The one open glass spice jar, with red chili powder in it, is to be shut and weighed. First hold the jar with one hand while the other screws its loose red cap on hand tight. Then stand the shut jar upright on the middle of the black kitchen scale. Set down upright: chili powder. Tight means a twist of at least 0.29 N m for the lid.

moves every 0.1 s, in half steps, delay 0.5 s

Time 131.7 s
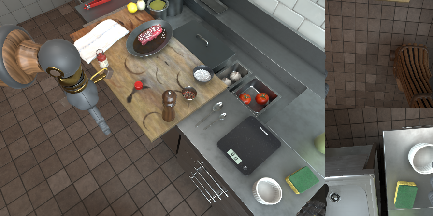C562 R610659244500600500440500580126t500425645i523574647m500574647r477574647e545627195 L451641324500600500560500420126t500576645i523426647m500426647r477426647e365582319

hold
R500504500 L500504500
R500518500e500518500 L500518500e500518500
R498534501e500538500 L499534498e500532500
R500546500e500546500 L500546500e500546500
R500550500e499546498 L501550502e500550500
R500550500e498544499 L500550500e500550500
R500542500e500540500 L499542498e500544500
R499532498e500538500 L499534498e500536500
R499522498e502534501 L499522498e501524502
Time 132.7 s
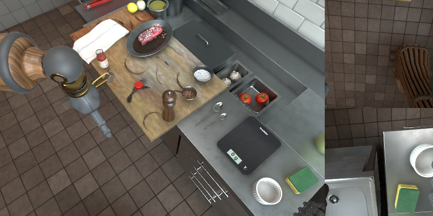C562 R610667244500600500440500580126t500425645i523574647m500574647r477574647e545633195 L451648324500600500560500420126t500576645i523426647m500426647r477426647e365589319

hold
hold
hold
hold
hold
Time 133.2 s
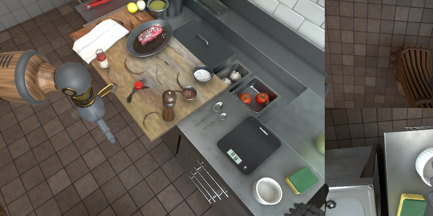C562 R610678244500600500440500580126t500425645i523574647m500574647r477574647e545645195 L451659324500600500560500420126t500576645i523426647m500426647r477426647e365600319

L508508527501498496500t500494500i500506500m500506500r500506500e503540497
L516516554500494492500t500488500i500512500m500512500r500512500
L521526565497492489500t500488500i500512500m500512500r500512500
L524536566495490489500t500490500i500511500m500511500r500511500
L526542572495488491500t500493500i500511500m500511500r500511500
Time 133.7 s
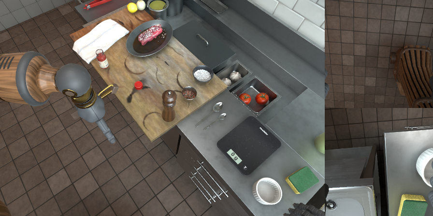C562 R610678244500600500440500580126t500425645i523574647m500574647r477574647e545645195 L451659323500600500560500420126t500576645i523426647m500426647r477426647e365600319

L532546578497484490500t500494500i500511500m500511500r500511500
L536544585502480491500t500494500i500511500m500511500r500511500
L535540590507478494500t500493500i500511500m500511500r500511500
L531536591510476497500t500492499i500511500m500511500r500511500
L528534592512474498500t500492499i500511500m500511500r500511500
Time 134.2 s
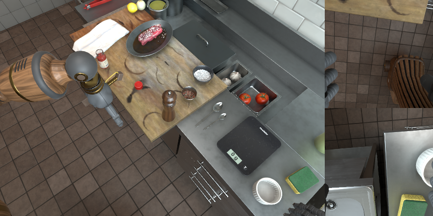C562 R610678244500600500440500580126t500425645i523574647m500574647r477574647e545645195 L457667341509599496566491426102t500562646i523442647m500442647r477442647e373629317

L526530593513472502500t500491500i500505500m500505500r500505500
L523526591514472504500t500490500i500505500m500505500r500505500
L522524581514476506500t500490500i500504500m500504500r500504500
L523524568513478509500t500490500
L522520552510482512500t500497500i500503500m500503500r500503500
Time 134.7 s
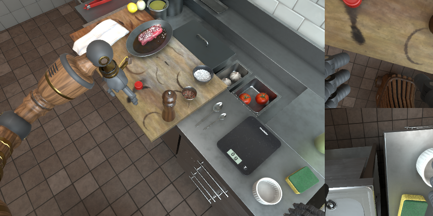C562 R610678244500600500440500580126t500425645i523574647m500574647r477574647e545645195 L466678366515599503580490441077t500553645i523458647m500458647r477458647e394648314

L519516536507488510500i500501500m500501500r500501500
L512508519506492507500t500497499i500502499m500502499r500502499
Lt500487498i500507499m500507499r500507499
L499498502t500496500i500499500m500499500r500499500
Lt500499500i500498500m500498500r500498500
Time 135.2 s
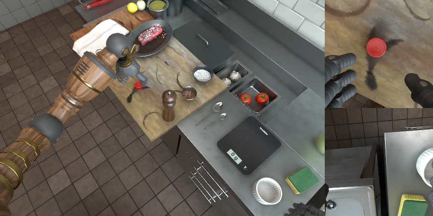C562 R610678244500600500440500580126t500425645i523574647m500574647r477574647e545645195 L473686386506599514591500459060t500541645i523464647m500464647r477464647e417651314

hold
hold
L499522504t500498500i500501500m500501500r500501500
L500546506t500493499i500504500m500504500r500504500
L500554506t500497500i500501500m500501500r500501500
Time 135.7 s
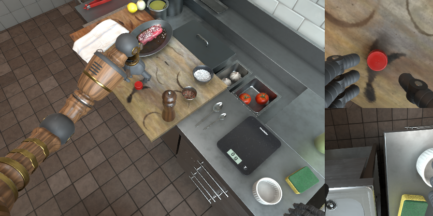C562 R610678244500600500440500580126t500425645i523574647m500574647r477574647e545645195 L474687389503599516593504462052t500536645i523466647m500466647r477466647e422651314

L500548506t500492499i500504500m500504500r500504500
L499540504t500502500i500499500m500499500r500499500
L501530502
L500516500t500504501i500499500m500499500r500499500
hold
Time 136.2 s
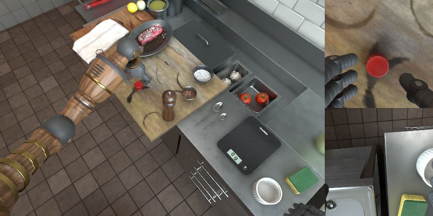C562 R610678244500600500440500580126t500425645i523574647m500574647r477574647e545645195 L474695390502599516593504462049t500533644i523466646m500466646r477466646e422652313

hold
L500504500t500496500i500504500m500504500r500504500
L500506500t500488500i500512500m500512500r500512500
L499506498t500488500
L501508498t500488500i500512500m500512500r500512500
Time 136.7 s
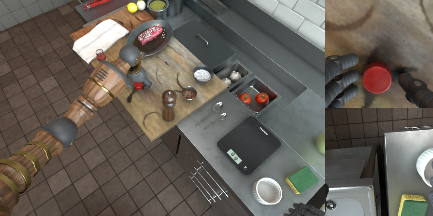C562 R610678244500600500440500580126t500425645i523574647m500574647r477574647e545645195 L475702391502599516593504462052t500535645i523466646m500466646r477466646e423653312

L502508499t500498500i500510500m500501500r500512500
L502504499t500501499i500505500m500500499r500512500
L502486499t500498499i500501500m500502499r500503500
L497466503t500486496i500503499m500509498
L480448510499498496500t500475491i500509497m500514497r500505497
L461444518498498494500t500469486i500513494m500519494r500511495
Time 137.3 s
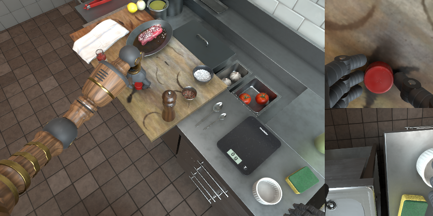C562 R610678244500600500440500580126t500425645i523574647m500574647r477574647e545645195 L474702391502599517592505462035t500526646i523478647m500474647r477473647e424653312

L441452526498498492500t500473487i500511495m500523493
L429462534496498493500i500511496m500527492r500509497
L433466533496500493500t500475489m500528491
L445466525498502494500t500476490i500504499m500529491r500509497
R500500500 L457470517499504496500i500501500m500529490r500511496
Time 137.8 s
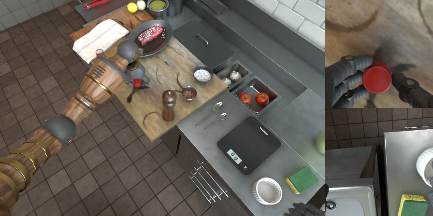C562 R611678244500600500440500580126t500425645i523574647m500574647r477574647e545645195 L472694392503599516593503463033t500521644i523485646m500471648r477481645e419650315

L468474512499504496500
L474476510499502496500
L472478511499504496500
L463476517497504497500
L452474523497502497500
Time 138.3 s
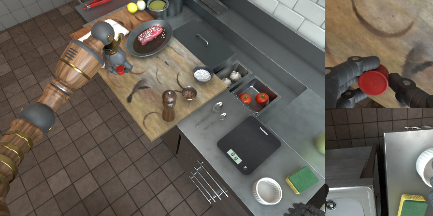C562 R610678244500600500440500580126t500425645i523574647m500574647r477574647e545645195 L455684400509599513593496463032t500519643i523492643m500470648r477482645e405642320

L442470530498502494500
L433470535498500494500
L433474535498498494500
L441480532498496494500
L452486529499496496500
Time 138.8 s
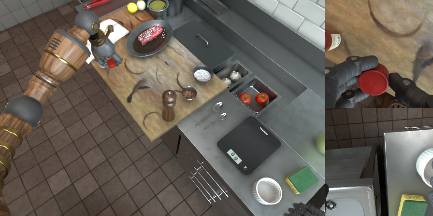C562 R610678244500600500440500580126t500425645i523574647m500574647r477574647e545645195 L446677404513598511591492460032t500519643i523490644m500470648r477482645e399636323

L466490520499498498500
L482494510
hold
hold
hold
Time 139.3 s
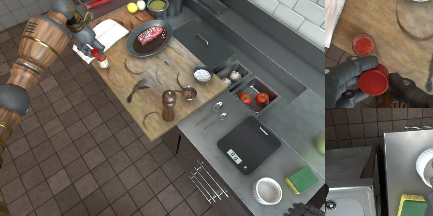C562 R610678244500600500440500580126t500425645i523574647m500574647r477574647e545645195 L429670413519598509591486461032t500519643i523490644m500470648r477482645e396627326

L503500503506514505500
L506502505509532508500
L509504503512544511500
L509506503515550514500t500477490i500502500m500530489
L509506503515554516500
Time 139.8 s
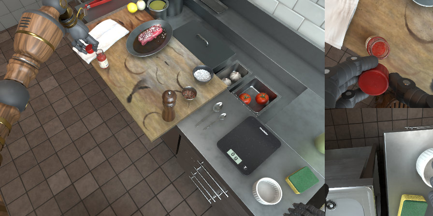C562 R610678244500600500440500580126t500425645i523574647m500574647r477574647e545645195 L425669415519598509591486462032t500519643i523490644m500470648r477482645e397625327

L510506505516558518500
L510508505518558518500
L510506505517556516500
L507506504515550514500
L507508502512542511500
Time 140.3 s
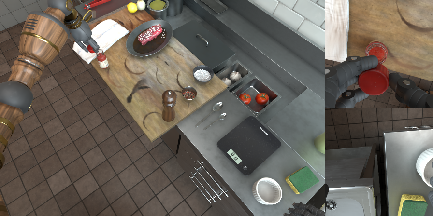C562 R610678244500600500440500580126t500425645i523574647m500574647r477574647e545645195 L428671417513598514568502427032t500519644i523490644m500470648r477482645e399627326

L504516501507530508500
L502522501506518505500
L502518499502508501500
L500506500
L500498500500500500500
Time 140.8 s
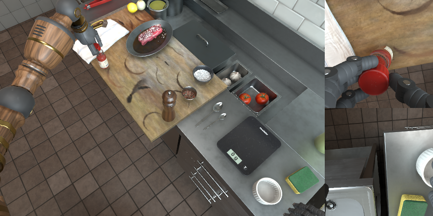C562 R610678244500600500440500580126t500425645i523574647m500574647r477574647e545645195 L430673418507597524523521405032t500519644i523490644m500470648r477482645e397631325

hold
hold
L499504498
L499508498
L501508502
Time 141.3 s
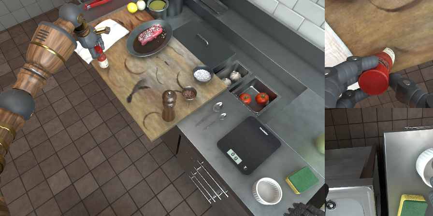C562 R610678244500600500440500580126t500425645i523574647m500574647r477574647e545645195 L430677419507597525514524404032t500519644i523490644m500470648r477482645e397632324

L502504506
L505502509
L502504506
L501506502498500501500
L498506501489500505500
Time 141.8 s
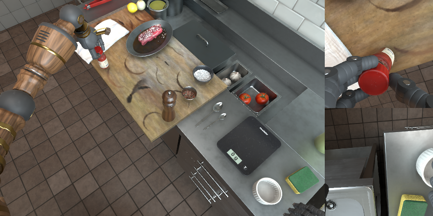C562 R610678244500600500440500580126t500425645i523574647m500574647r477574647e545645195 L430678419507597525514524404032t500519644i523490644m500470648r477482645e398633324

L498504501482500510500
L501504502481500508500
L502506499485500506500
L503504497491500505500
Lt500477490i500501499m500530488
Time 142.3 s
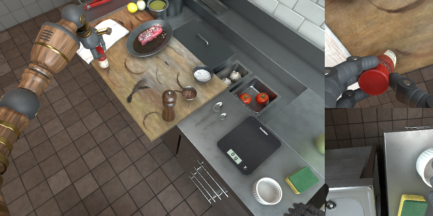C562 R610678244500600500440500580126t500425645i523574647m500574647r477574647e545645195 L431680420506598521514520403032t500520644i523490644m500470648r477482645e404631326

hold
hold
hold
Li500500501
hold
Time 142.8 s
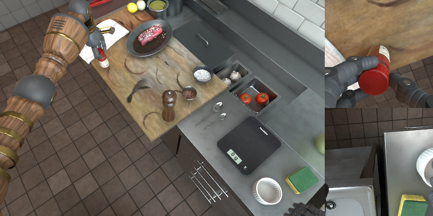C562 R610678244500600500440500580126t500425645i523574647m500574647r477574647e545645195 L431681420501600510513509401032t500520644i523490644m500470647r477482645e416623329

hold
L498498501
hold
hold
hold
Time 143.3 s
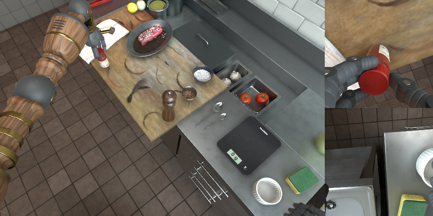C562 R610678244500600500440500580126t500425645i523574647m500574647r477574647e545645195 L431681420501600510513510401032t500520644i523490644m500470647r477483645e416623329

L499496498t500486495m500519494r500506498
Lt500498500m500503500r500501500
L500494500t500501500i500499500m500499500r500499500
Lt500502500i500497500m500498500r500497500
Lt500503499i500495500m500497500r500496500
L499492498t500507500i500489501m500495500r500493501
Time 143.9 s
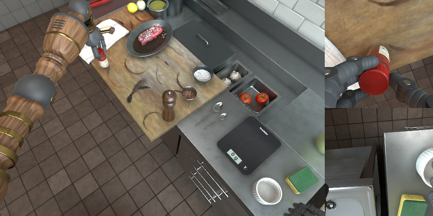C562 R610678244500600500440500580126t500425645i523574647m500574647r477574647e545645195 L431681420501600510513510401032t500520644i523490645m500470647r477483645e416623329

L504478501501498498500t500516500i500478502m500486499r500482501
L512462505503496491500t500515500i500468501m500485498r500479500
L525446507506494484500t500512501i500468500m500487498r500480500
L536434510507490475500i500476499m500495499r500487500
L549426510509486466500i500497500m500504500r500500501
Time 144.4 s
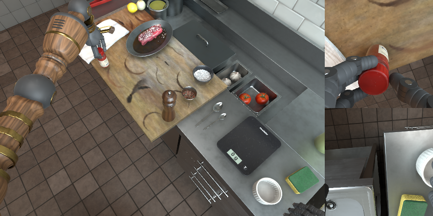C562 R610678244500600500440500580126t500425645i523574647m500574647r477574647e545645195 L431680420501600510513510401039t500523644i523488644m500466648r477479645e416622329

L559422509507486460500t500502500i500506501m500509501r500505501
L564422506504486457500i500509501m500511501r500507500
L565420501501484454500
L567422493496486451500
L568424484491488450500r500501500
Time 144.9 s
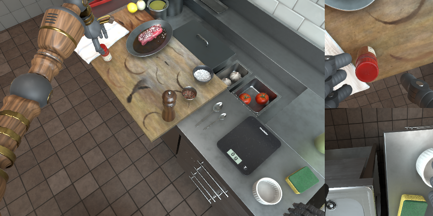C562 R610678244500600500440500580126t500425645i523574647m500574647r477574647e545645195 L438667422516598515522512403070t500538645i523453645m500450646r477455646e412621330

L568428476485488448500i500501500
L567436465476488447500
L567448453462488444500
L566464441449490442500
L555486433435492444500
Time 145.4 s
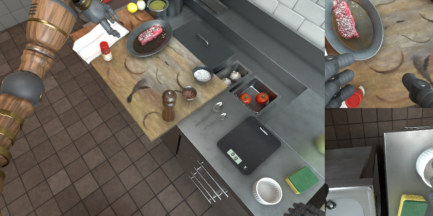C562 R610678244500600500440500580126t500425645i523574647m500574647r477574647e545645195 L458645422552583521538499408061t500539645i523461646m500461647r477462646e408620330

L544506430422492450500
L531522435417494458500
L518530442414496463500
L506530450412496466500
L496526457413496468500
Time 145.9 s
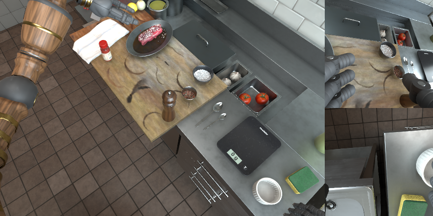C562 R610678244500600500440500580126t500425645i523574647m500574647r477574647e545645195 L477630409586551506536449422060t500540645i523462647m500461647r477462646e401626327

L488516466414498469500
L482506474412500470500
L476498482411502468500
L472492490413504468500
L468488499415506467500
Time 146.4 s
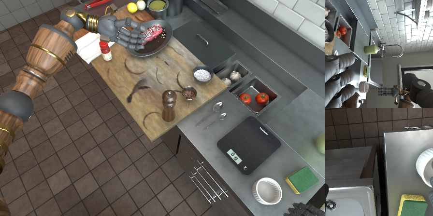C562 R610678244500600500440500580126t500425645i523574647m500574647r477574647e545645195 L483635393598511486510401490060t500540645i523462647m500461647r477462646e393637321

L462488507415508467500
L457490511416510464500
L455492516416512463500
L452498523417514460500
L449506526419514460500
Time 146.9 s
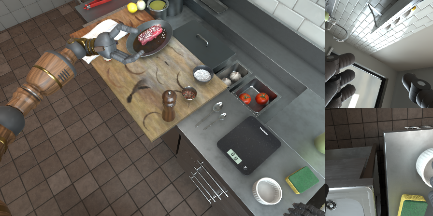C562 R610678244500600500440500580126t500425645i523574647m500574647r477574647e545645195 L477635388596471493483429568060t500540645i523462647m500461647r477462646e384644314

L448516528419514460500
L447524531418514458500
L445532531420516455500
L443540532423516452500
L444548529424514450500
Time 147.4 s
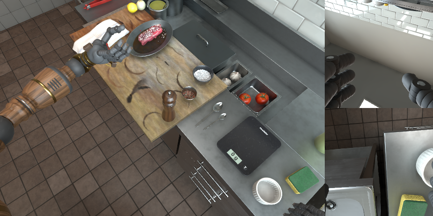C562 R610678244500600500440500580126t500425645i523574647m500574647r477574647e545645195 L465633393581444519482508598060t500540645i523462647m500461647r477462646e376646308

L445556527424512450500
L449562524426512447500
L449566519427510445500
L452572512428508442500
L454576507430506442500
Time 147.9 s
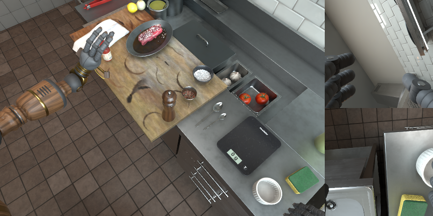C562 R610678244500600500440500580126t500425645i523574647m500574647r477574647e545645195 L449642403561442554515576563060t500540645i523462647m500461647r477462646e368646303

L461580501430504440500
L465580496432500439500
L471576488439498443500
L476570484445496450500
L483558484454496457500
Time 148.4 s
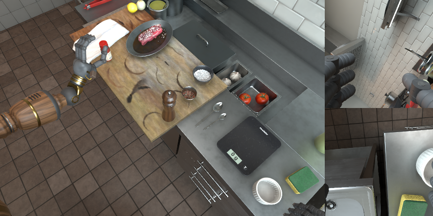C562 R610678244500600500440500580126t500425645i523574647m500574647r477574647e545645195 L434661408543465583563577500060t500540645i523462647m500461647r477462646e361644299

L487546485464496465500
L492534486474496474500
L495522489480496483500
L498510494
L499504498498500499500
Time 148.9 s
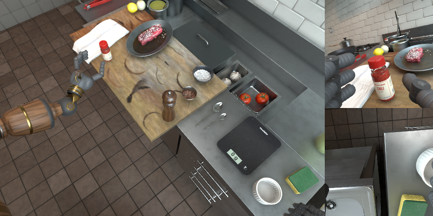C562 R610678244500600500440500580126t500425645i523574647m500574647r477574647e545645195 L426683406532498595592523469060t500540645i523462647m500461647r477462646e356640297

hold
hold
L509504531500494500500
L523508562500488500500t500495499i500503500m500503499r500503500
L531512574500486500500t500498500i500502500r500502500
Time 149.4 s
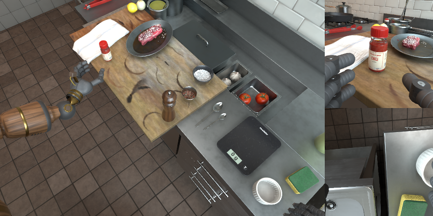C562 R610678244500600500440500580126t500425645i523574647m500574647r477574647e545645195 L424691403530510595595500470060t500540645i523462647m500461647r477462646e355639297

L531514576500488500500t500493500i500504500m500504500r500504500
L525512570500490500500t500500501i500501500m500501500r500501500
L518508561t500501500
L513504550500498500500r500499500
L508502539500498500500
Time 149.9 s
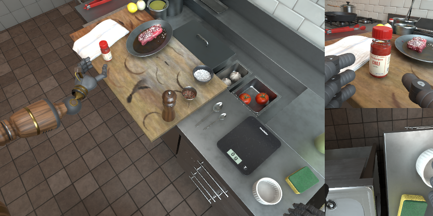C562 R610678244500600500440500580126t500425645i523574647m500574647r477574647e545645195 L428692414524510597597500476056t500537645i523463647m500463646r477464646e366651296

L504502522
hold
hold
hold
L498498501
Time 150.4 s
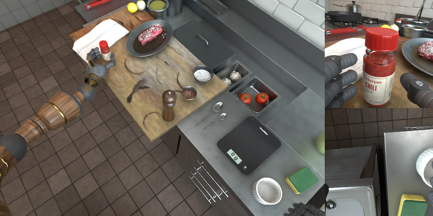C562 R610678244500600500440500580126t500425645i523574647m500574647r477574647e545645195 L433695430519510598598500481055t500537645i523464647m500464646r477464646e386659302

Rt500504500i500496500m500496500r500496500 Lt500496500i500504500m500504500r500504500
Rt500512500i500488500m500488500r500488500 L500498500t500488500i500512500m500512500r500512500
hold
Rt500510499i500489499m500489499r500489499 L500496500t500488500i500512500m500512500r500512500
Rt500507499i500490499m500490499r500490499 Lt500498500i500500499m500499500r500500499
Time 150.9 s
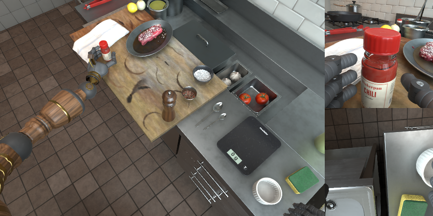C562 R610678244500600500440500580126t500425645i523574647m500574647r477574647e545645195 L433695431519510598598500481056t500538645i523464647m500464646r477464646e387659302

Rt500506500i500489500m500489500r500489500 L500494500t500487496i500503498m500504498r500504498
Rt500506500i500488500m500488500r500488500 L499492498t500476491i500509497m500509497r500509497
Rt500507500i500487500m500487500r500487500 L499482496t500472488i500513496m500514496r500514496
Rt500508500i500488500m500488500r500488500 L495472491502502499500
Rt500509499i500488500m500488500r500488500 L493464471504508501500t500472489i500517496m500517496r500517496
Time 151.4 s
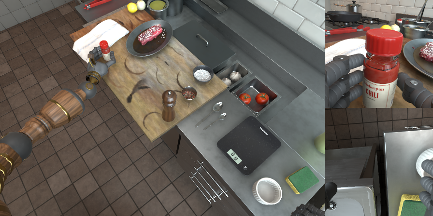C562 R610678244500600500440500580103t500438645i523558647m500558647r477558647e545645195 L433695431519510598598500481039t500530646i523475647m500474647r477474647e387659302

Rt500509499i500495500m500495500r500495500 L494466443504512501500t500473489m500517495
Rt500510500i500495500m500495500r500495500 L505474419504516501500
Rt500510500 L518484405502520499500
R499496504500494500500t500511500 L528492400500524500500
R499492511500488500500t500506500i500495500m500495500r500495500 L537496399499524498500
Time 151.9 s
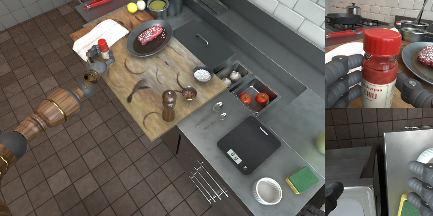C562 R610678244500600500440500580077t500447645i523541647m500541647r477541647e545645195 L433689429521509597598500479036t500527644i523474646m500473646r477473646e380656301

R496490516502484499500t500502500i500499500m500499500r500499500 L539498401499524498500
R495490518502480499500t500505500i500497500m500497500r500497500 L542496402500524500500
R495486518500478500500t500503500i500501500m500501500r500501500 L544494401500524500500
R493486519500478500500 L546492403500524500500
R492486521502476501500 L549488406502524499500
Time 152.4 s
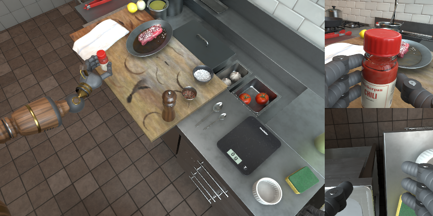C562 R610677246500600500436500577059t500460645i523536647m500536647r477536647e545644196 L438686403539508592592500461036t500527644i523474646m500473646r477473646e359644297

R492486523502474501500i500501500m500501500r500501500 L552486409502526501500
R492484523500474500500 L557486410502528501500
R492484521500474500500 L560484413502528499500
R492484521500476500500 L563486417502528499500
R490484522500476500500 L565490418500530500500
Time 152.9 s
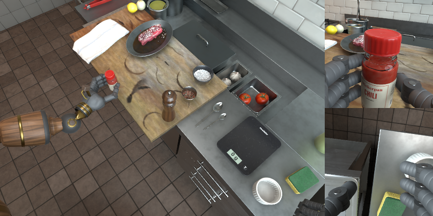C562 R608674251499600501421499562055t500462645i523535647m500535647r477535647e545641199 L451684375558508581581500441036t500527644i523474646m500473646r477473646e351636294

R489486520502474499500 L570494421500532500500
R491486519502474499500 L573496424499532502500
R492484521500474500500 L574498432496532501500
R490484522500474500500 L570498441498530501500
R489484520500476500500 L559500453498524501500
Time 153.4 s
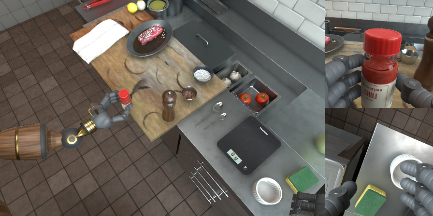C562 R606670258499600501408499540055t500462645i523535647m500535647r477535647e544636204 L469681351577508563563501422036t500527644i523474646m500473646r477473646e350641288

R489484520500476500500 L551500462496520501500
R489484520502474499500 L550498464498520501500
R489484520502474499500 L554496465498522501500
R489482520500476500500 L565496460498524499500
R489484518500476500500 L576496454498528499500
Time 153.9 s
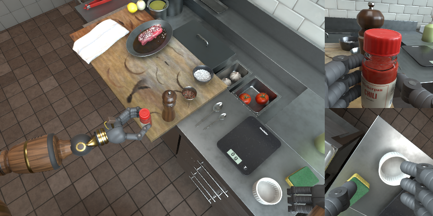C562 R603666263499600501401499516055t500462645i523535647m500535647r477535647e543632207 L488681333591509540540500408036t500527644i523474646m500473646r477473646e357657278

R489484518500474500500 L586496453500532500500
R489484518499474498500 L593496454500532500500
R487484519499474498500 L596498457500532500500
R487484519500474500500 L598498458500534500500
R487482519500476500500 L601498459500534500500
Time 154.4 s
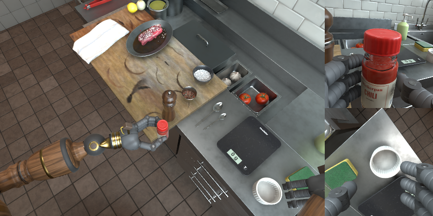C562 R600661269499600501400499492055t500462645i523535647m500535647r477535647e542628211 L505681321598510519519498402036t500527644i523474646m500473646r477473646e372671270

R487484519500476500500 L602502463502534501500
R488486516500476500500 L600504466502534501500
R489484514499478498500 L600504466502532501500
R489486512499482498500 L602504465502530501500
R489490512500484500500 L602502465501530502500
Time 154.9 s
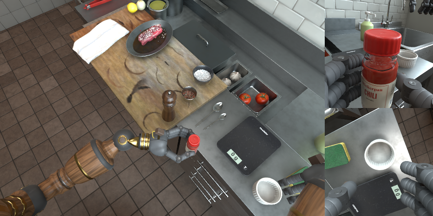C562 R597657275499600501406500467055t500462645i523535647m500535647r477535647e541623214 L532680308599509488488499401036t500527644i523474646m500473646r477473646e405683266

R492490509500486500500 L602498463501530502500
R493492506500488500500 L599496462501528502500
R495494506500492500500 L589494463501526502500
R495494504500494500500 L578492462501522502500
R496494501 L566490463501518502500
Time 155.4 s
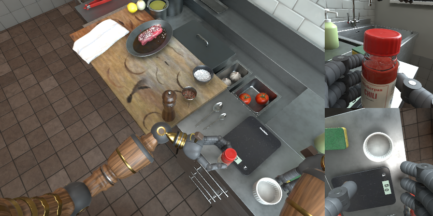C562 R594653279500600500414500449055t500462645i523535647m500535647r477535647e539620217 L560682298590510458458500409036t500527644i523474646m500473646r477473646e440678269

L556488464500516500500
L541488471500512500500
L528492475501508502500
L514496485501506502500
hold
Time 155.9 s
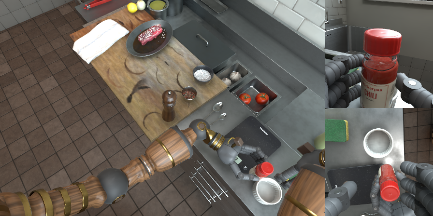C562 R593652280500600500418500443055t500462645i523535647m500535647r477535647e539618218 L584680287578510438438500422036t500527644i523474646m500473646r477473646e468659276

hold
hold
hold
hold
R499498498
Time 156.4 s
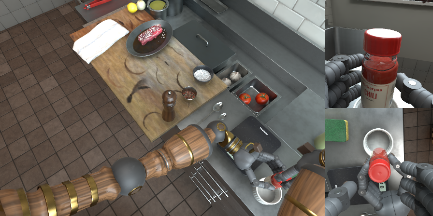C562 R593652280500600500418500443055t500462645i523535647m500535647r477535647e539618218 L591679281573510432432500427036t500527644i523474646m500473646r477473646e478647279

R498498499
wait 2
R501528502499498498500t500502500i500499500m500499500r500499500
R502556506498498499500t500503500
R501558504t500508499i500496500m500496500r500496500
R501542502t500503500i500498500m500498500r500498500
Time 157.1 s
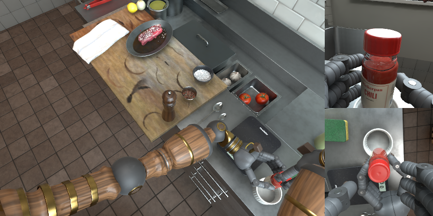C562 R593652280500600500418500443055t500462645i523535647m500535647r477535647e539618218 L591679282573510432432500427036t500527644i523474646m500473646r477473646e478647279

R500524500t500499500i500499500m500499500r500499500 Lt500474490i500517495m500517495r500518495
Rt500497500i500501500m500501500r500501500
hold
hold
R498498499500504500500t500504500i500496500m500496500r500496500
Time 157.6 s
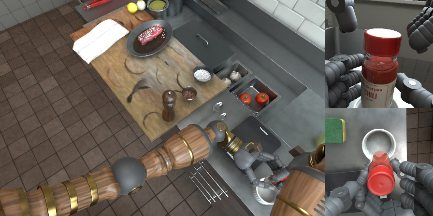C562 R593663281500600499419500442049t500467645i523533647m500533647r477533647e538621217 L591679282573510432432500427036t500527644i523474646m500473646r477473646e478647279

R498500499500508500500t500512500i500488500m500488500r500488500
R500500500500508500500i500488500m500488500r500488500
R500498500499516498500t500512500i500488500m500488500r500488500
R501496498501544498500t500506500i500497500m500499499r500497500
R501498498502574499500t500506498i500499499m500494498r500499499
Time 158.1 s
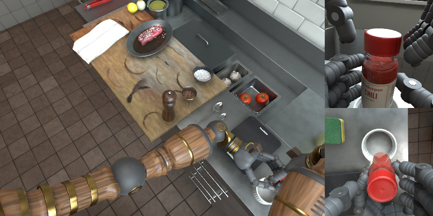C562 R593664281500600499418500443051t500465645i523533647m500533647r477533647e538622217 L591679282573510432432500427036t500527644i523474646m500474646r477473646e478647279

R501500496502592499500t500516493i500495497m500488496r500495497
R499500496500600500500t500525488i500488495m500481494r500488495
R499500496500602500500t500523489i500489496m500480494
R499498496501602498500t500524489i500490497m500475493r500488497
R497498497501602498500t500523490i500494499
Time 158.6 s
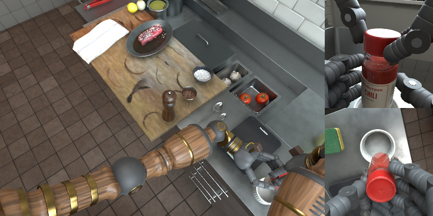C562 R593664281501600499403500475035t500476645i523521647m500529647r477521647e538622217 L591679282573510432432500427036t500527644i523474646m500474646r477473646e478647279

R497498497499602498500m500474492
R497498497500602500500
R497498497502602499500
R498498499499600498500
R496498499499598498500
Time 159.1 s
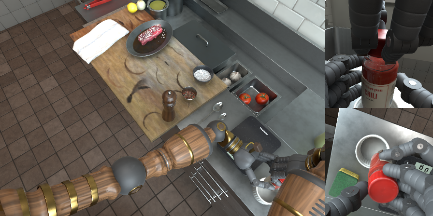C562 R593665280501600499424501565032t500480643i523513643m500529647r477517645e537624217 L591679282573510432432500427036t500527644i523474646m500474646r477473646e478647279

R496498499499598498500
R496498499500598500500
R496498501502598499500
R498500501502598499500
R498498501500596500500
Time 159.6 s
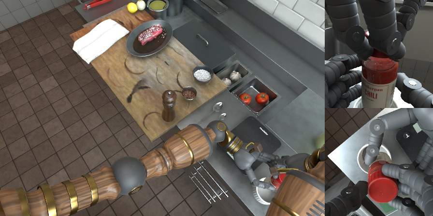C562 R592665279501600499511501599032t500479643i523513644m500529647r477517645e537626217 L591679281573510432432499427036t500527644i523474646m500474646r477474646e478647279

R499498502500596500500
R497498503499598498500
R497498503499598498500
R499498502500598500500
R500498500502586499500
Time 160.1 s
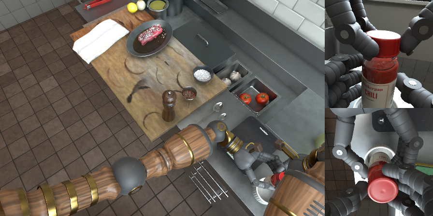C562 R592665280501600500587500550032t500479643i523513644m500529647r477517645e536626217 L591679281573510432432499427036t500527644i523474646m500474646r477474646e478647279

R500498500502568499500
R500498500500558500500
R500498500500554500500
R500498500500554500500
R500498500500554500500
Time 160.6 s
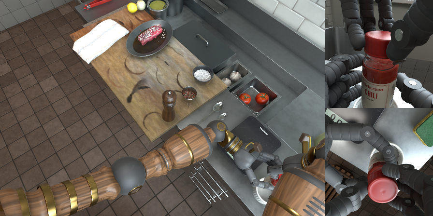C562 R591665281501600499593499463032t500479643i523513644m500529647r477517645e536625217 L591679282573510432432500427036t500527644i523474646m500474646r477474646e478647279

R500498500502554499500 L500498500500498500500
R502498499502556499500
R500498500500548500500
R499498498500498500500 L500498500500500500500
R498500499
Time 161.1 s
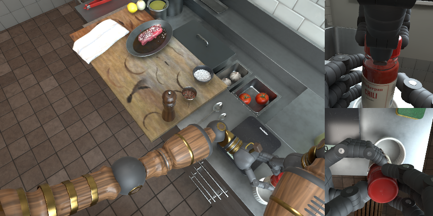C562 R592665281501600499561499421032t500479643i523512644m500529647r477517645e537623217 L591679281572510432431500427036t500528644i523475646m500474646r477474646e478647279

L500500500
hold
hold
Rt500521492i500497499m500479494r500491496
R500496500t500510497i500499500m500489498r500496499
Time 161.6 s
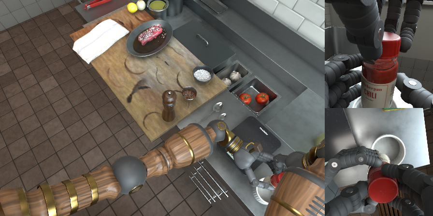C562 R592665281501600499545499411032t500479643i523512644m500529647r477516645e537623217 L591679281571511431430500428036t500527644i523474647m500474647r477473647e479646280

Rt500499500i500501500m500501500r500501500
R499494498t500498500i500502500m500502500r500502500
Rt500497500i500503500m500503500r500503500 L499498498500498500500
R499492498t500497500i500504500m500503500r500504500
R499474498t500490500i500517501m500509499r500514500 L498500501
R501454498t500484501i500522502m500511500r500521501
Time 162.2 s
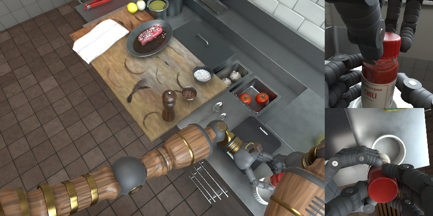C562 R592665281501600499545499411033t500479644i523513644m500529647r477517645e537623217 L591679281572511431431500428036t500527644i523474647m500474647r477473647e478647279

R511440482t500487501i500521502m500507500r500516501
R522438468501500498500i500512502m500501500 L500498500
R519458471510500491500t500496500i500505500 L505502509500492500500
R512480478518500484500 L511508522502484499500
R512488476518500482500i500501500 L510512534502478499500
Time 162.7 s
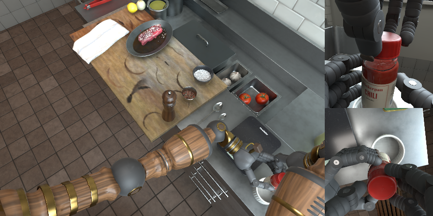C562 R592661281501600499545499411046t500472644i523522645m500535647r477525646e538621218 L591679281572511432432500427036t500527644i523474646m500474646r477473647e478648279

R515484473516500483500t500499500 L509514545500472500500
R517484472512500484500 L506516557500466500500
R515486475509500489500 L504518561500462500500
R510490484505500494500 L502520562500460500500
L499520561500460500500
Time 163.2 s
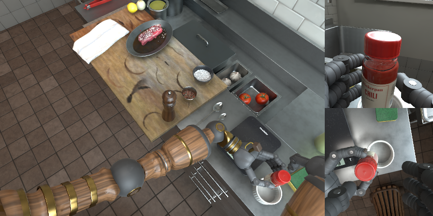C562 R597650275509599509545504411060t500461645i523537646m500539647r477538647e537631214 L593680285578511438438501422036t500527644i523474646m500474646r477473647e476650278

L496518557498460501500
L494516556498460501500
L493510552500460500500
L492506550500462500500
L490508545500468500500
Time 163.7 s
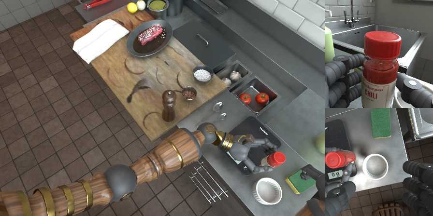C562 R601647269520596518546507411060t500461645i523538647m500539647r477538647e537637210 L594686302594512468467501405036t500527644i523474646m500474646r477474647e469659275

L489512539501472498500
L492520528499480498500
L494524516500488500500
L497514509
L499504502500498500500
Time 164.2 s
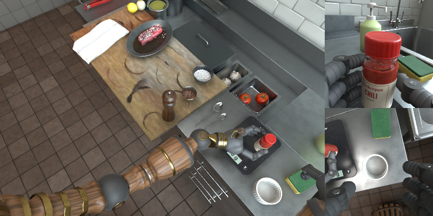C562 R601647269520597517546507411060t500461645i523538647m500539647r477538647e537637210 L593689318599512503503499400036t500527644i523474646m500474646r477474647e464665270

hold
hold
L499500498
L499504498
L499508498501500496500
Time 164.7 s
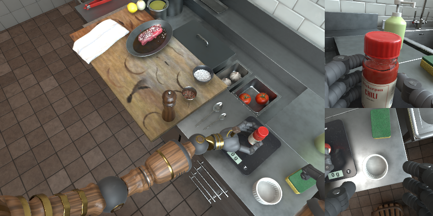C562 R601647269519597517546507411060t500461645i523538647m500539647r477538647e537637210 L591694324598511516517500401036t500527644i523474646m500474646r477474647e464666270

L500508500
L498508501
L498508501
L498512499
L499512498
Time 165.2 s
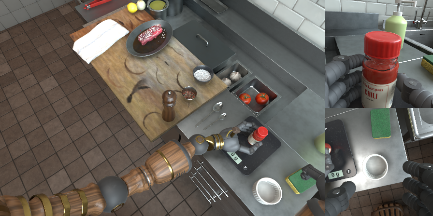C562 R601647269519597517546507411060t500461645i523538647m500539647r477538647e537637210 L591695324598510517517499401036t500527644i523474646m500474646r477474647e464665270

L500498500
hold
hold
hold
hold
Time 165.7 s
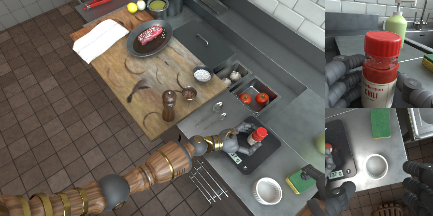C562 R600646269520597517546507411060t500461645i523538647m500539647r477538647e537637210 L591697324598509517517500401036t500527644i523474646m500474646r477474646e465664271

hold
L499500498t500481495i500512497m500512497r500512497
Lt500494499i500503499m500504499r500504499
Lt500501500i500499500m500499500r500499500
Lt500502499i500497500m500497500r500497500
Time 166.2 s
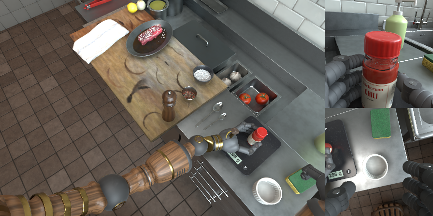C562 R601647269519597517546507411060t500461645i523538647m500539647r477538647e537637210 L591697324598509517517500401036t500527644i523474646m500474646r477474646e465664271

Lt500503499i500496500m500496500r500496500
Lt500504500i500495500m500495500r500495500
Lt500511500i500489500m500490500r500490500
L498498501t500509501
hold
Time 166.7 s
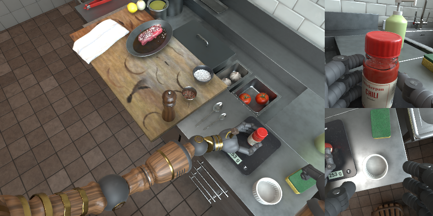C562 R601646269520597517546507411060t500461645i523538647m500539647r477538647e537637210 L591697324598509517517500401040t500530645i523473647m500472646r477472647e465665271

hold
hold
Lm500499500
L496498499
L478496496
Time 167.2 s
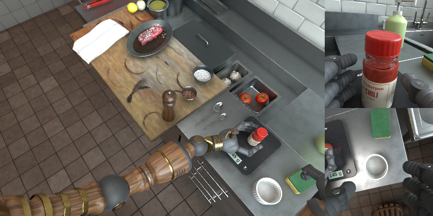C562 R601647269519597517546507411060t500461645i523538647m500539647r477538647e537637210 L591697324598509517517499401059t500539645i523462647m500463646r477462647e465665271

L456492492
L438482489
L429472486
L427462486
L428454488
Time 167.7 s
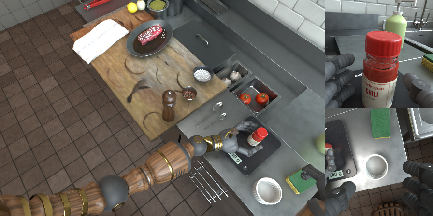C562 R601647269519597517546507411060t500461645i523538647m500539647r477538647e537637210 L589697324598510517517499401061t500540645i523461647m500461646r477461647e462667269

L436456490
L449464490
L460472493
L471480494
L484488496
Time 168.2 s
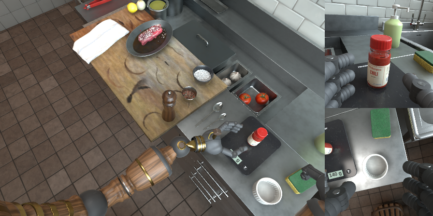C562 R601646269519597517546507411060t500461645i523538647m500539647r477538647e537637210 L570689321598510517517500401061t500540645i523461647m500461646r477461647e444679260

hold
hold
hold
hold
hold
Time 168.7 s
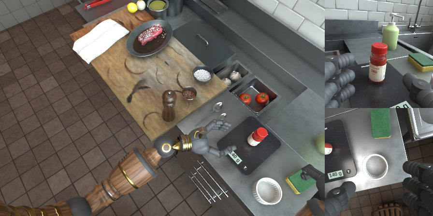C562 R601646269520597517546507411060t500461645i523538647m500539647r477538647e537637210 L560682319598510517517500401061t500540645i523461647m500461646r477461647e435682257

hold
hold
hold
hold
hold
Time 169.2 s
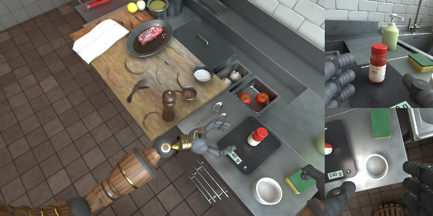C562 R601647269520597517546507411060t500461645i523538647m500539647r477538647e537637210 L560682319598509517517499401061t500540645i523461647m500461646r477461647e435682257

hold
hold
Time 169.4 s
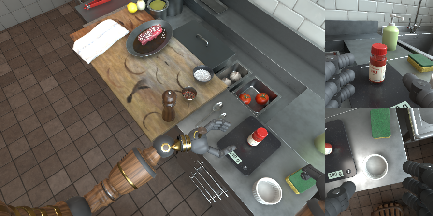C562 R601647269520597517546507411060t500461645i523538647m500539647r477538647e537637210 L560682319598509517517499401061t500540645i523461647m500461646r477461647e435682257

hold
hold
hold
hold
hold
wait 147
done
